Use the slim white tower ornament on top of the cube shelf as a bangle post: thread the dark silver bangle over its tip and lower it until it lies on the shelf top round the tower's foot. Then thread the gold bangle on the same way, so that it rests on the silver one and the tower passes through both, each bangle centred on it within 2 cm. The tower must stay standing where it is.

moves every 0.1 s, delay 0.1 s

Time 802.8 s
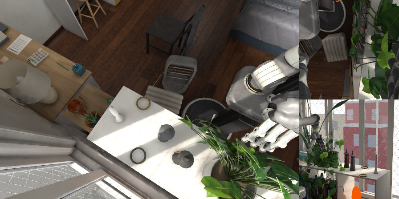C570 R595626275500600500449500414152t500408676i530590678m500590678r470590678e664574343

hold
Ri500503499r500503499
Ri500513494r500513494
Ri500520490r500520490
Ri500528482r500528482
Ri500522485r500522485
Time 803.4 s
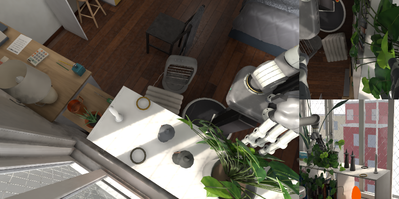C570 R595626275500600500449500414152t500408676i530605672m500590678r470605672e664574343

Ri500515489r500515489
Ri500508494r500508494
hold
Rt500501500m500499500
R502500506497499497500t500509500m500491500
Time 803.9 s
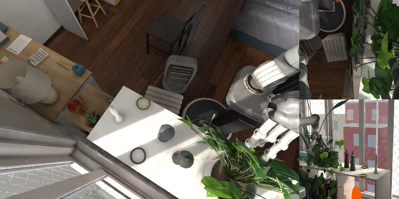C570 R595626275500600500449500414152t500407676i530624658m500590678r470624658e664574343

R505500514493496492500t500512500m500488500
R505499521490495489500t500511500m500489500
R504497523489496488500t500509499m500490499
R500495522488499487500t500508499m500489499
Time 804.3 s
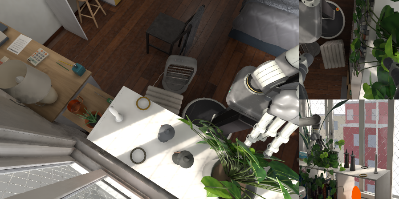C570 R597626280510599491453497412137t500418676i530624658m500579679r470624658e667575345

R495493520488502487500t500507500m500489500
R488489519489505488500t500507500m500488500
R481486516491509489500t500507500m500488500
R475484512493512490500t500507500m500488500
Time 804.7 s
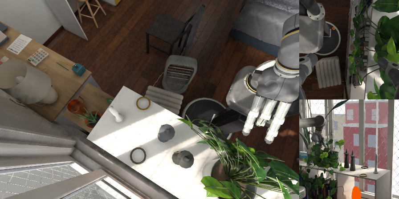C570 R594621289528591471448489415113t500427676i530624658m500564678r470624658e663574346

R470483507495514492500t500508500m500488500
R467484503497516493500t500508499m500488499
R466485500499516493500t500509500m500488495
R465485498500517494500t500510500m500493497
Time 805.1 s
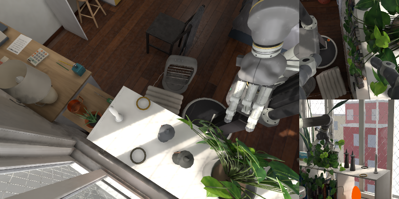C570 R581614292531585458430491429090t500435676i530624658m500549678r470624658e651574343

R464487496501517495500t500510500m500495494
R464488494501517495500t500510500
R463489492501517496500t500509500
R461491491501517496500t500511493
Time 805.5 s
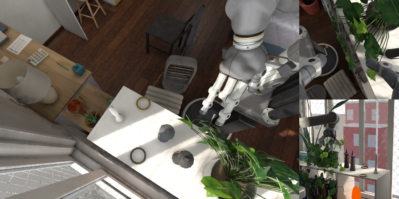C570 R564608289527584452414499450073t500446676i530624658m500542671r470624658e638575341

R461492489501517497500t500503500i500500499m500494499r500500499
R459494488501518497500t500514499i500498502m500480495r500498502
R459496486501518497500t500504499i500501499m500496499r500501499
R457499485501518498500t500512497i500501499m500489497r500501499
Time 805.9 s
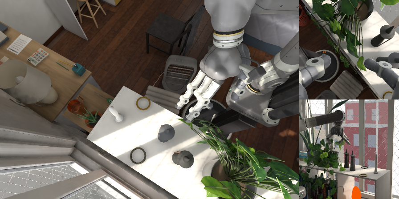C570 R549605285520583449405505471060t500453674i530621660m500536670r470621660e627577339

R456501483501518498500t500498495i500504496m500512503r500504496
R455504481501517498500t500499501i500502498m500502501r500502498
R453508480501517499500t500495497i500505496m500511502r500505496
R453513478500516500500m500506501
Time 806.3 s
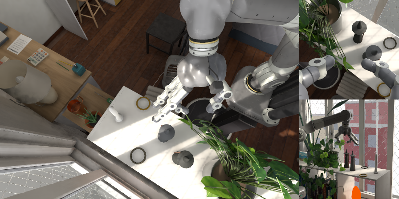C570 R529605278511584447401510496053t500459671i530620661m500535670r470620661e612584334

R454517477500515500500
R456521477500513501500
R458525477500511502500
R461529477500509502500
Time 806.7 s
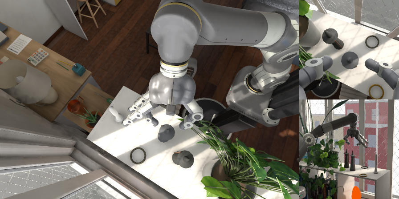C570 R507614267499585448403511520061t500457669i530625657m500541671r470625657e593597326

R464533477500507502500
R468538478500504503500
R471541479500502503500
R476543480500500504500
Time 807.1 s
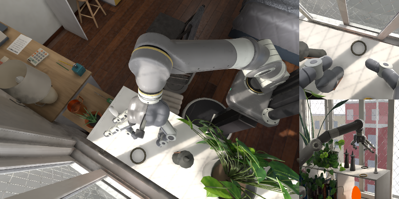C570 R493628259494586449404510528062t500456669i530625657m500541671r470625657e586605321

R479546481501497504500
R484548483501495504500
R487549485501494504500e495510490
R493542488501494503500e497508491
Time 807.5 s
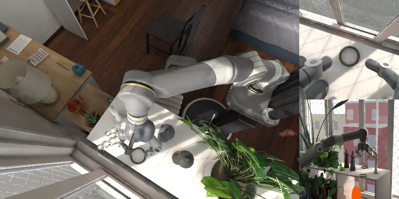C570 R484651250493586450403505523062t500456669i530625657m500541671r470625657e580614315

R497531492501495502500
R499517497500497502500
R500507500
hold
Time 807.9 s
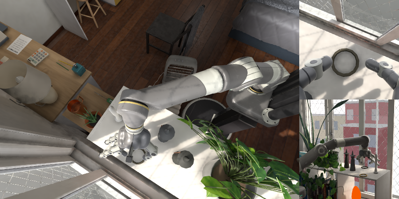C570 R482662247494587450401502516062t500456669i530625657m500541671r470625657e579616314

hold
R500501499
R504508500
R508515500
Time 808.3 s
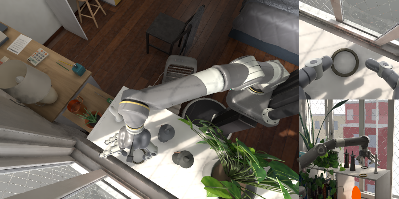C570 R482663247493586450401502516062t500456669i530625657m500541671r470625657e580614315

R507515500
R503513500
R500511500
R500509500
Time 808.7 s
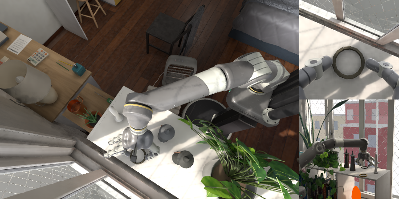C570 R484670247493586450401502516062t500456669i530625657m500541671r470625657e582611315

hold
R501502501
Rr500499501
hold
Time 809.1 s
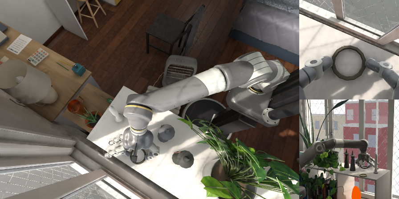C570 R484671247493586450401501516061t500457669i530625657m500541671r470625656e582611315

Rt500502498m500496494
R500504500t500509491m500489489
R500506500t500510494i500499501m500496500
Rt500504499i500496503m500497502r500496503
Rt500501501i500495505m500495501r500495505
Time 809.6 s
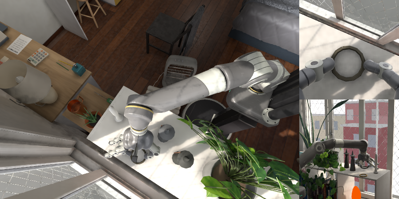C570 R485671247492586450401501516052t500463663i530624658m500538668r470626656e583611315

Rt500501500i500494505m500492497r500493506
Rt500503499i500492506r500493506
Rt500505499m500492497r500493506
Rt500506498i500493505m500491497r500493506
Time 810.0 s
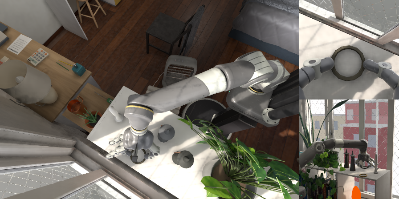C570 R484671247492587451401500516054t500460664i530615664m500537667r470624658e583611315

Rt500507498i500493505m500490497r500493506
Rt500508497i500493505m500489496
R500504500i500494504m500488496r500493506
Rt500509497i500495503m500487495
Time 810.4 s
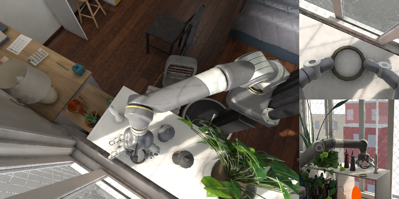C570 R484671247492587451401500516054t500460664i530608670m500537667r470623658e583611315

R500501500
R500496499t500510497i500496502m500485495r500493506
R497487498500501499500t500511496i500495502m500484494r500492506
R493478497501504501500t500512496i500495503r500492506
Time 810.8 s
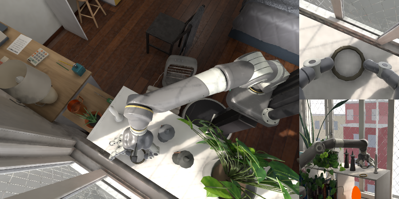C570 R484670247492587451401500517054t500460664i530604672m500537666r470619662e583611315

R486469496502508504500i500495503m500483494r500492506
R481463496502512507500i500495503m500482493r500492505
R481461499502514508500r500492505
R484461503502515507500
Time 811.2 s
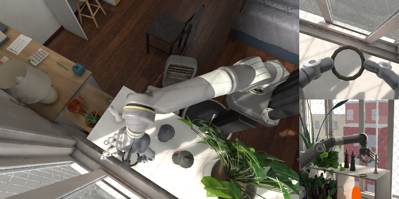C570 R477656246479587455405493530054t500460664i530598675m500537666r470609669e582613312

R487460508501516507500i500498501r500493504
R490460511500516507500r500493504
R493460515499516507500
R495461518499516506500
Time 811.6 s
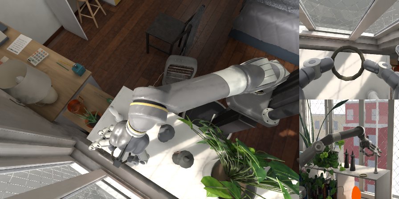C570 R471638250461584464416483552054t500460664i530596676m500537666r470601674e585611310

R497463521498516506500i500499500r500497501
R498465524497516506500
R500468527496516505500
R500472529496516504500r500497501
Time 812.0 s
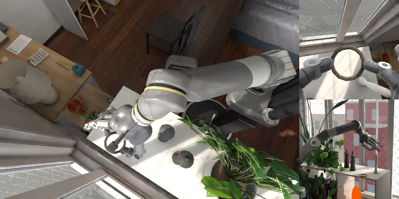C570 R469621261444579473436480574054t500460664i530595676m500537666r470597675e595600312

R499478531495515504500
R498484532494515504500
R497491534494516504500
R495499534494515504500
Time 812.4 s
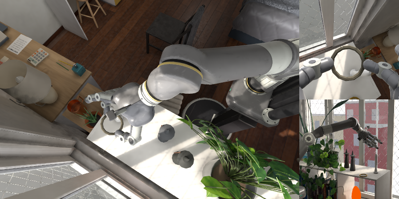C570 R468613275434573480456484588054t500460664i530595676m500537666r470595676e604592315

R492511532493514504500
R489519530493514504500
R490519523495511503500
R493515514497506502500e504498497
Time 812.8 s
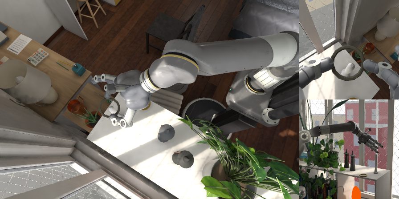C570 R464620288428568487475492596054t500460664i530595676m500537666r470595676e609589317

R496508507498503501500
hold
hold
hold
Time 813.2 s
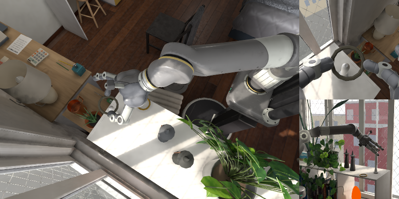C570 R463622290427567488478493597054t500460664i530595676m500537666r470595676e610588317

Ri500508496r500507497
Ri500510495r500510495
hold
Ri500509495r500509495
Ri500509494r500509494
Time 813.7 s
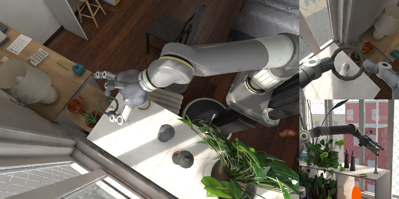C570 R463622290427567488478493597054t500460664i530603672m500537666r470603672e610588317

Ri500509494r500509494
Ri500509494r500509494
Ri500509494r500509494
hold
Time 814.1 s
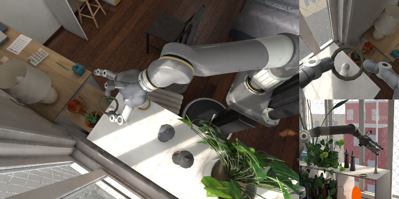C570 R463622290427567488478493597054t500460664i530615665m500537666r470615665e610588317

hold
R500513499502500501500
R500527499503500501500
R501539498
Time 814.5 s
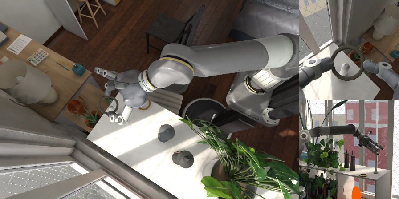C570 R463624290426567488477492597054t500460664i530620661m500537666r470620661e610588316

R501544499501500500500
R500547501
R500547500
R501546500
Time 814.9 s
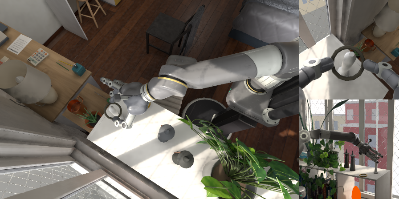C570 R463643289426567490477490597054t500460664i530620661m500537666r470620661e610589314

R502544499
R502538500
R502531500
R501522500
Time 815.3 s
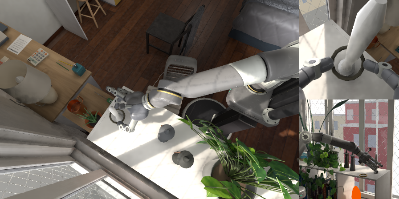C570 R463663289426567490478490597054t500460664i530620661m500537666r470620661e608591312

R500515500
R499510500
R499507500
R500504500
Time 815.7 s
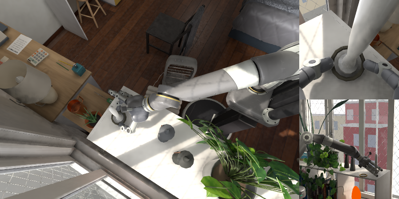C570 R463670289426567490478490597054t500460664i530620661m500537666r470620661e606592312

hold
hold
Rt500509497i500503497m500486495r500504496
Rt500503499i500501499m500495499r500501499
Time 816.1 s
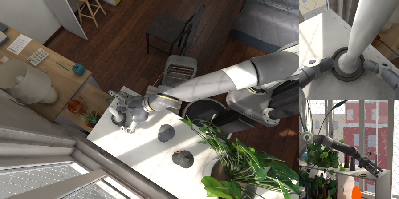C570 R463670289426567490478490597054t500460664i530620661m500537666r470620661e606592312

Rt500499501i500500501m500501501r500499500
Rt500498504m500502504r500498502
Rt500497505m500503505
Rm500502503
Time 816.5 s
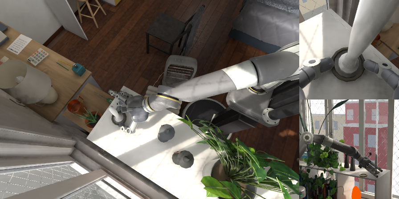C570 R463671289426567490478490597057t500458666i530621661m500538669r470620661e606592312

hold
hold
Rt500499500
hold
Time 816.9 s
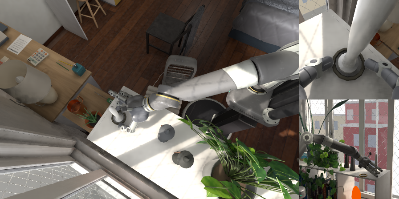C570 R463670289426567490478490597058t500458669i530619662m500540671r470620662e606592312

R499501499t500497499
R500499500
R500496500
R500492500
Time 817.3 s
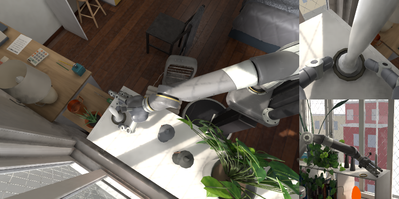C570 R463670289426567490478490597059t500457668i530619662m500539671r470619662e606592312

R501490500t500499501i500503497m500501500r500502498
R509489502500500499500i500504496r500504497
R518489504499500497500t500500501i500505496m500502500r500504496
R530491509498499493500r500504497
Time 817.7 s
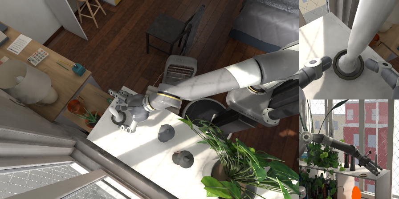C570 R465666289427568490477490597061t500456668i530619662m500540671r470622660e610589314

R538494515498499490500i500503497
R538495523498499488500i500505496
R534494528498499487500
R526490531499498486500
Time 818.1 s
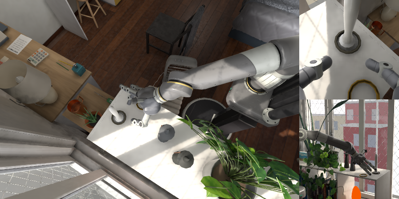C570 R479664295436576487475496597062t500456669i530620661m500541671r470625657e617584321

R519488530500498486500
R514494521500499490500i500503497
R511502510500499494500
R507504504
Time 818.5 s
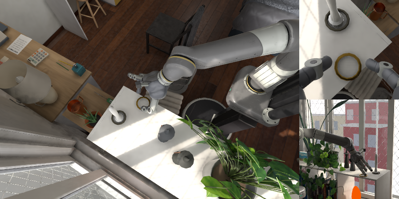C570 R489660308450586485473502596062t500456669i530623659m500541671r470625657e620581328

Ri500503497
hold
hold
R500510498
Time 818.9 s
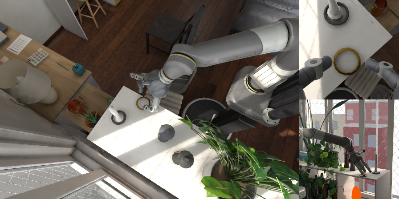C570 R490661308452586485473502596062t500456669i530622659m500541671r470625657e620581328

R500520497
R499522498
R500517500
R501512501
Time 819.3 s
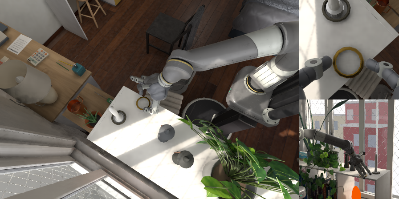C570 R490668307452587485473502596062t500456669i530622659m500541671r470625657e618582327

R501509500
hold
R500503500
hold
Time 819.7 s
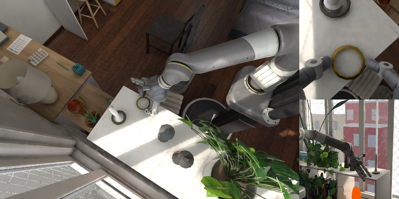C570 R490671307452586485473502596062t500456669i530622659m500542670r470625657e618582327

Rm500500501
Rt500502498i500502498m500496494
R500505500t500509491m500489490
R500506500t500510494m500496500
Rt500504499i500501499m500497502r500497503
R500503501t500502502i500499500m500495501r500495504
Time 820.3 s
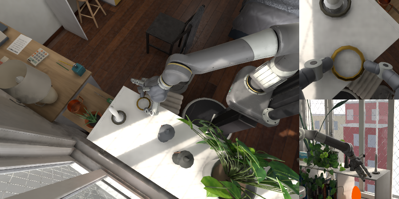C570 R490672307452586484473502596053t500461663i530621660m500538666r470625657e618582327

R499504501501500499500t500501501i500499501m500495499
Rr500496503
Rt500504499i500501499r500495504
Rt500505499m500495498r500493505
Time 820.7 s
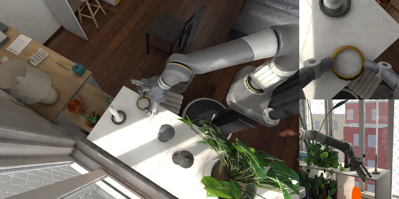C570 R491672307452587485473502596054t500459664i530619662m500537667r470619662e617582327

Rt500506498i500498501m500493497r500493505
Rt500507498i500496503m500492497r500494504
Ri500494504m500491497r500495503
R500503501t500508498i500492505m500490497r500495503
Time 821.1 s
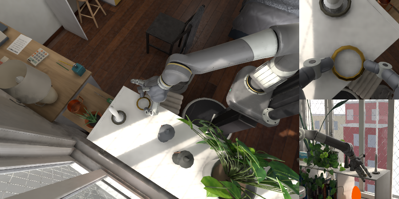C570 R490672307452587484473502596054t500460664i530616664m500537666r470612667e617582327

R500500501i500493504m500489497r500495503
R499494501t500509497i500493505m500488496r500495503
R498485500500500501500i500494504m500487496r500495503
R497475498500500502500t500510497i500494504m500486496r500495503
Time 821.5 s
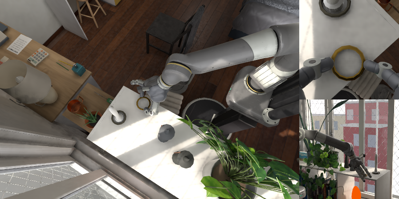C570 R490670307453587485473502596054t500460664i530608670m500537666r470606670e618582327

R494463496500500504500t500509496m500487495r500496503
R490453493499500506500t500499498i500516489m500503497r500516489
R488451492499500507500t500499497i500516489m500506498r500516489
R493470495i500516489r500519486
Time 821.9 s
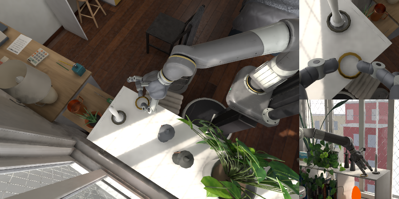C570 R487655305448584484473501596031t500469660i530606671m500524661r470605672e620581328

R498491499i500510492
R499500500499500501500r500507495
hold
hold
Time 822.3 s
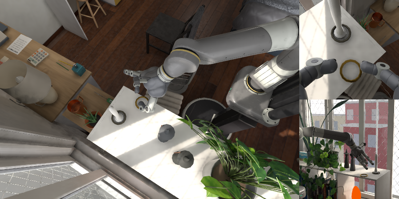C570 R485648304444581484473501596040t500467658i530624658m500530660r470623658e621580328

R502504502500494499500t500496500m500505501
R503509505501488497500t500493507m500511511
R504512507501485496500t500491510
R505512506501484496500m500507508
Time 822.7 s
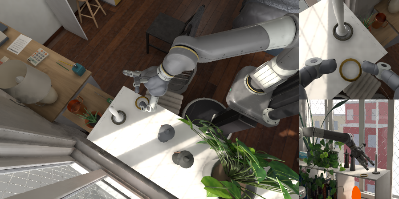C570 R486650305449583478462501592051t500463661i530624657m500538666r470625657e619581331

R505514505501485496500
R504517505501486497500t500497502
R503519505501489497500t500498501
R503518504501492498500t500500499
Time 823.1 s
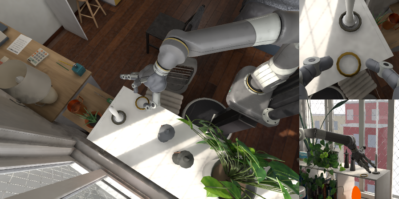C570 R488657307459586469442501582061t500457669i530624657m500542671r470625657e614582333

R502511501500496499500
Rt500500499
hold
hold
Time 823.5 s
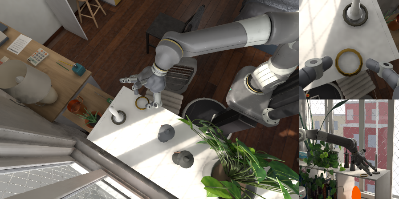C570 R489661307462586467438502578062t500457668i530624657m500542671r470625657e613583333

hold
hold
R500510501
R500520502
R500521501
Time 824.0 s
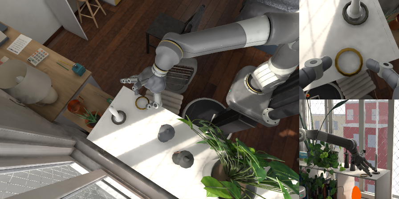C570 R489665308462586468438502579062t500456669i530624657m500542671r470625657e612583333

R500517500
R501513500
R501509500
R500505500
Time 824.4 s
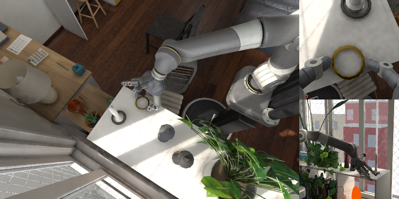C570 R489671308461586468438502579062t500456669i530624657m500541670r470625657e611584333

hold
hold
R500504500t500505495m500492490
R500506500t500511491m500493495
Rt500509497i500499501m500494499r500498501
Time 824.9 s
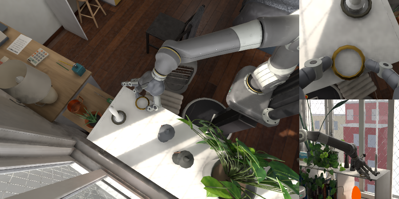C570 R489671308461586467438502579057t500457667i530624657m500537666r470625657e611584333

Rt500502502i500497503m500498504r500497503
Rt500500504i500496504m500497503r500495504
Rr500493506
Ri500497502r500496503
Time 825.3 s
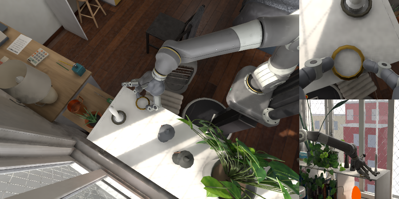C570 R489671308461586467438502579054t500460666i530620661m500536668r470618663e611584333

hold
hold
hold
hold
hold
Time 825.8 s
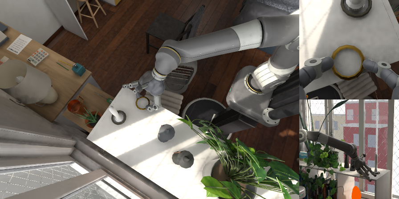C570 R489671308461586467438502579053t500460667i530614666m500536668r470614666e611584333

R499501500
R499496500
R498487500501501501500t500504498i500505496m500497498
R498475499501502502500t500503498m500496498
R497462498500504503500t500503498i500504497m500496498r500504497
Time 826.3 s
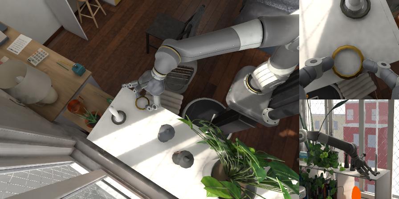C570 R489669308461586468439502579051t500461667i530614666m500535668r470614666e611584333

R494453497499507505500t500502498i500503498m500497498r500503497
R493459497499507505500t500500495i500510492m500502493r500511491
R496480497t500500493m500502494
R498496499500501501500t500501495m500502496
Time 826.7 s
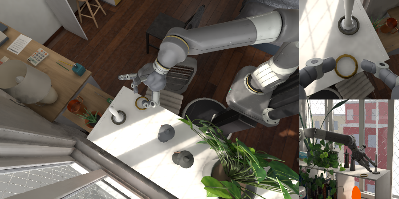C570 R486650307453583471446498584044t500464662i530620661m500532663r470617663e617581333

R499501500m500498499
Rt500502500
Rt500502500
Rt500501500i500499501m500496498r500500499
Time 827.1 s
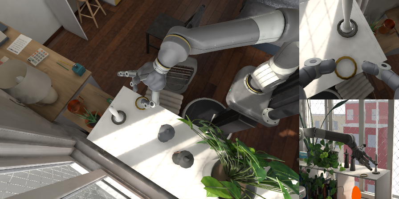C570 R486650307452583471446498584043t500465658i530625657m500531660r470624658e617581333

R502508501500498498500t500499502m500498500
R506519502501496496500t500496507m500504506r500502498
R507527503501495496500t500491510i500500499m500511510r500503497
R506531503501495497500t500491509i500501499m500512510r500503497
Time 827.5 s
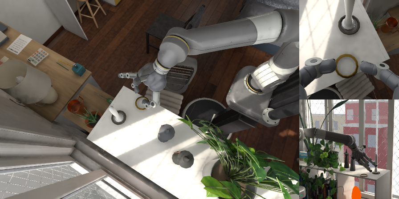C570 R488656307456585470443499582045t500464662i530624658m500532663r470620661e615582333

R504531502501497498500r500505496
R502529501t500495503r500503497
R501522500500499499500t500496502
R501515500t500499500r500505496
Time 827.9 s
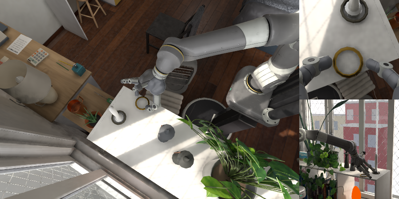C570 R489667308460586470440500580063t500456669i530625656m500542671r470621660e613583333

R500508501t500502498r500503497
Rt500503498
Rr500505496
Rt500502499r500505496
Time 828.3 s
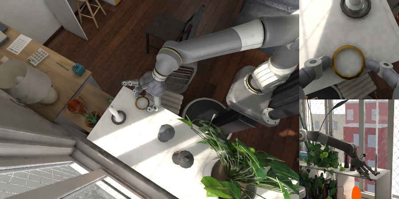C570 R489671308461586469439501579063t500456669i530625657m500542671r470620661e611584334

Rt500502498m500498497
R501504501t500507493m500490489
R500505501t500511493m500497500
R500504501t500505499i500496503m500495500r500498502
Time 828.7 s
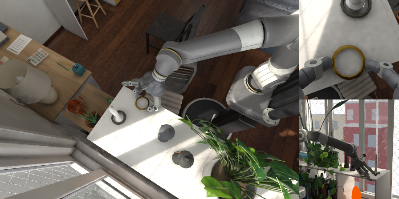C570 R489672308461586469439501579055t500459665i530625657m500537665r470625657e611584333

Rt500502502i500494505m500496503r500496504
R500503500i500493506
Ri500494505m500496500r500496503
hold
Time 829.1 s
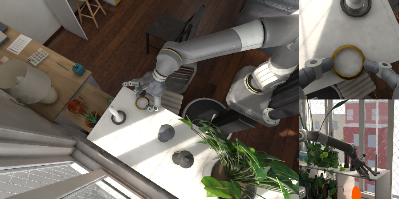C570 R489671308460586469439501579054t500460665i530619662m500538668r470621660e611584333

Ri500496503m500497500r500497502
Rr500495503
Rt500503498m500496498
hold
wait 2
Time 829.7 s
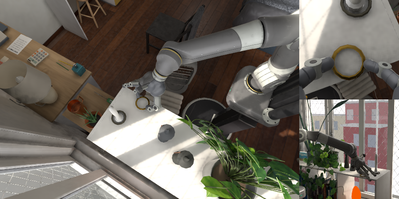C570 R489672308461586469439501579054t500461664i530615665m500538667r470614665e611584333

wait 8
R500502500
hold
R500501500
hold
hold
R500501500t500504499i500499501m500495499r500499501
R500500500t500505499i500497502m500494499r500498502
hold
Rt500506498i500496502m500492498r500496503
R500499500t500507498i500496503m500491498r500495503
Rt500508497i500496503m500490497r500495503
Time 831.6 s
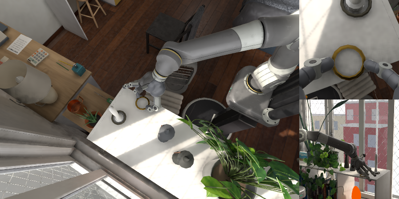C570 R489671308461587469439501579054t500461664i530611668m500538667r470611667e611584333

R500499500i500495503m500489497r500495503
R500499500t500509497m500488497r500495503
Ri500497502m500487496r500495503
R500499500t500510497i500496502m500486496r500495503
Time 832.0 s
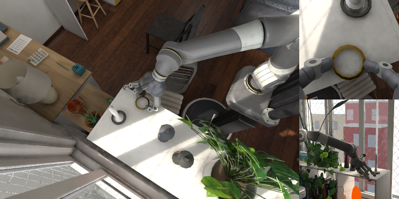C570 R489671308461587469439501579054t500461664i530606671m500538667r470606670e611584333

Rt500511496i500495503m500485495r500496502
Rm500484495r500496502
Rt500512496i500495502m500483495r500496502
Ri500496502m500482495r500496502
R500499501t500512495i500496502r500496502
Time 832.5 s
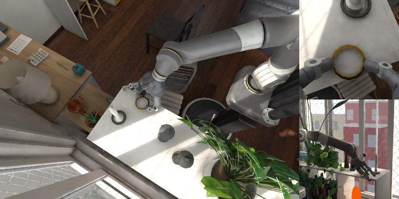C570 R489671308461587469439501579054t500461664i530598675m500538667r470599674e611584333

R500497501
R500493500i500497501r500497501
R500484500500501501500
R498475499500502502500
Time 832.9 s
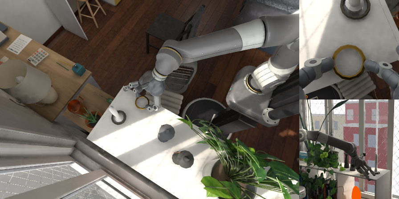C570 R489667308460586469440500580054t500461664i530595676m500538668r470595676e613583334

R495463498499504503500
R493455496499507505500
R490451493498508506500
R489450490498509507500
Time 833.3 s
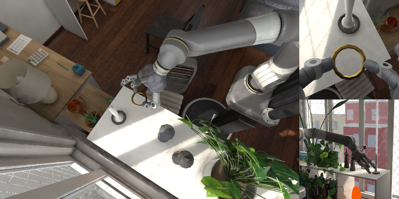C570 R486649306452583472447498585054t500461664i530595676m500538668r470595676e617581333

R487451489497510508500
R484452486496509509500
R480456483496509509500
R476463479496509508500
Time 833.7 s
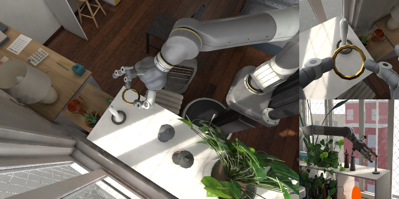C570 R479628300438575475460497592054t500461664i530595676m500538668r470595676e619581331

R470476477497509508500
R468489477498507507500
R473499482498505505500
R480504489499503503500
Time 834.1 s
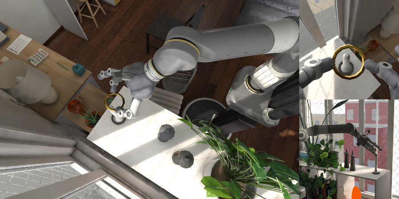C570 R467621291430569480470498595054t500461664i530595676m500538668r470595676e613584325

R491504495
R498501499
hold
R501499501500500501500
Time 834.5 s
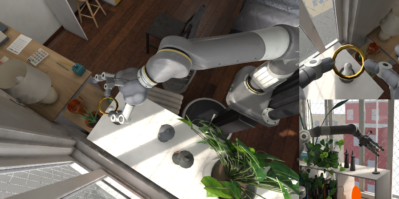C570 R463622289429567481472498596054t500461664i530595676m500538668r470595676e609587322

hold
hold
Ri500507497r500506498
Ri500510495r500510495
Rr500510495
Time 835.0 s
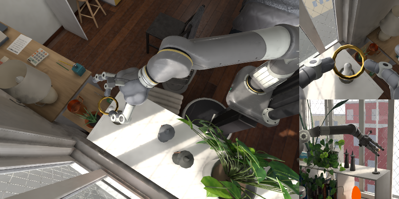C570 R463622289428567481472498596054t500461664i530598675m500538668r470598675e609587322

Ri500509495r500509495
Ri500509494r500509494
Ri500509494r500509494
Ri500509494r500509494
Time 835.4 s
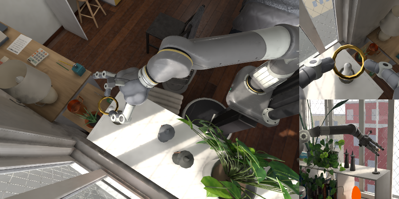C570 R463622289428567481472498596054t500461664i530609669m500538668r470609668e609587322

Ri500509494r500509494
hold
hold
R501513500501500501500
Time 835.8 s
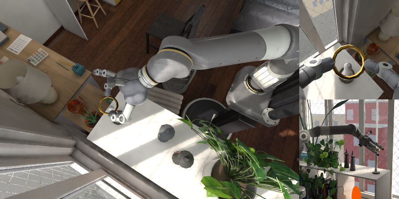C570 R463622289428567481472498596054t500461664i530618662m500538668r470619662e609587322

R501527500503500501500e505499494
R501537500
R500544499
R500546501
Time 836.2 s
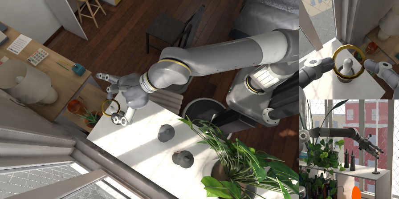C570 R463632289428567482472495596054t500461664i530619662m500538668r470619662e610587321

R500545501
R501544500
R502543500
R501536500
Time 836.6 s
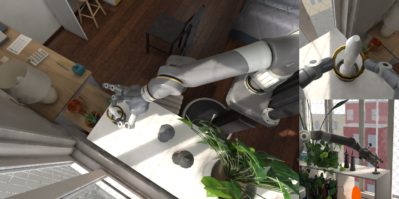C570 R463652289428567482472495596054t500461664i530619662m500538668r470619662e609588320

R501528500
R500520501
R500514500
R500510500
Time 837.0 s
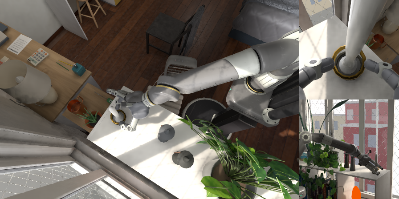C570 R463666289428567482472495596054t500461664i530619662m500538668r470619662e606590320

R500508500
hold
hold
R500500500
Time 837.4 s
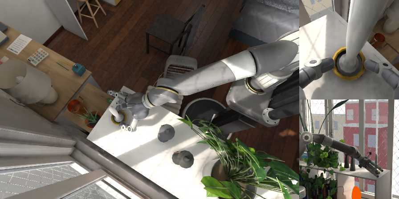C570 R463669289428567482472495596054t500461664i530619662m500538668r470619662e605590320

hold
Rt500509496i500506495m500486496r500505495
Rt500503499i500502498m500495499r500502498
Rt500499501i500499501m500501501r500499501
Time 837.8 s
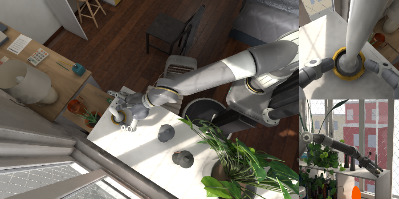C570 R463669289428567482472495596054t500461664i530621660m500538668r470621660e605590319

Rt500499503m500502504
Rt500496506m500504506
Rt500495508m500505508r500499501
Rt500493509i500502498m500504506r500502498
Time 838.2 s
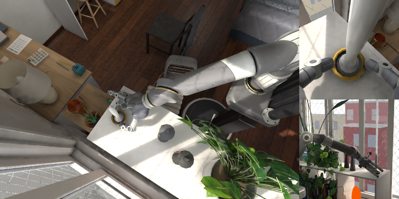C570 R463669289428567482472495596060t500459667i530619662m500542672r470619662e605590320

Rt500494507i500504496r500504497
Rt500497504i500505496m500501501r500505496
Rt500499500
Rt500501499i500502498
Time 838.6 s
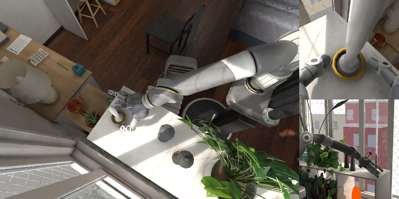C570 R463669289428567482472495596071t500451676i530624658m500545677r470624658e605590320

hold
Ri500500499
R500499500i500505496
R500498500i500505496
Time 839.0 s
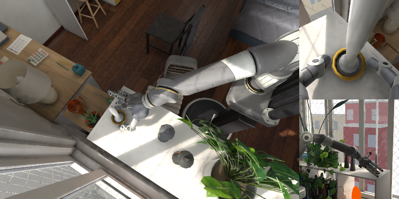C570 R463669289428567482472495596069t500452675i530620661m500545677r470624657e605590319

R500497500
R500495501
R500493501
R502490501
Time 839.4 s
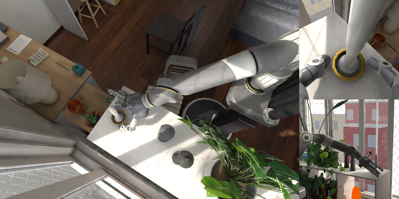C570 R463668289428567482472495596069t500452675i530624657m500545677r470624657e605590320

R510485503496501499500
R520479506493501498500
R529471511494501498500
R535467513496500498500
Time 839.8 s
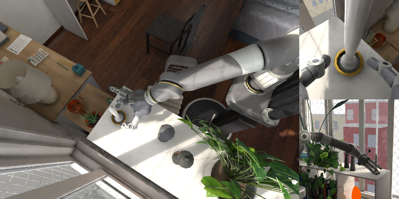C570 R467661290428567480473500596069t500452675i530625657m500545677r470624657e610586323

R537465513
R536465514502500500500
R536465513504500501500
R537465511505499500500
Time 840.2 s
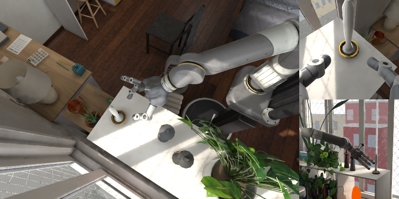C570 R485644297428566479473502596069t500452675i530625657m500545677r470624657e631577333

R537465509505499500500
R534467508505500500500
R527474504503500500500
R519483501
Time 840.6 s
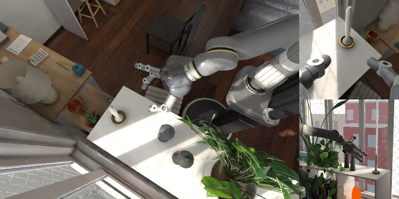C570 R499631301428566482472496596069t500452675i530625657m500545677r470624657e643574341

R509492500
hold
hold
hold
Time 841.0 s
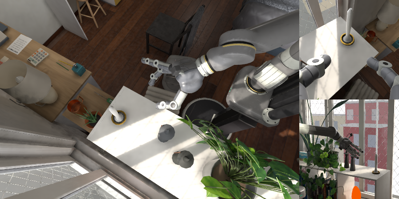C570 R504626301428567482472495596069t500452675i530625657m500545677r470624657e648574344

hold
hold
hold
hold
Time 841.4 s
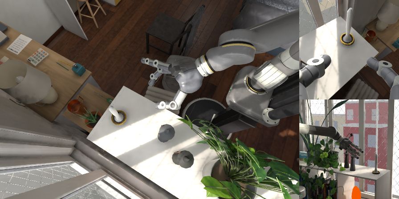C570 R504626301428567482472495596069t500452675i530625657m500545677r470624657e648574344

hold
hold
hold
hold
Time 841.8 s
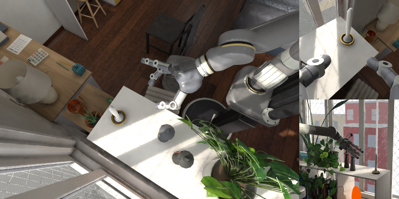C570 R504626301428567482472495596069t500452675i530625657m500545677r470624657e648574344

done
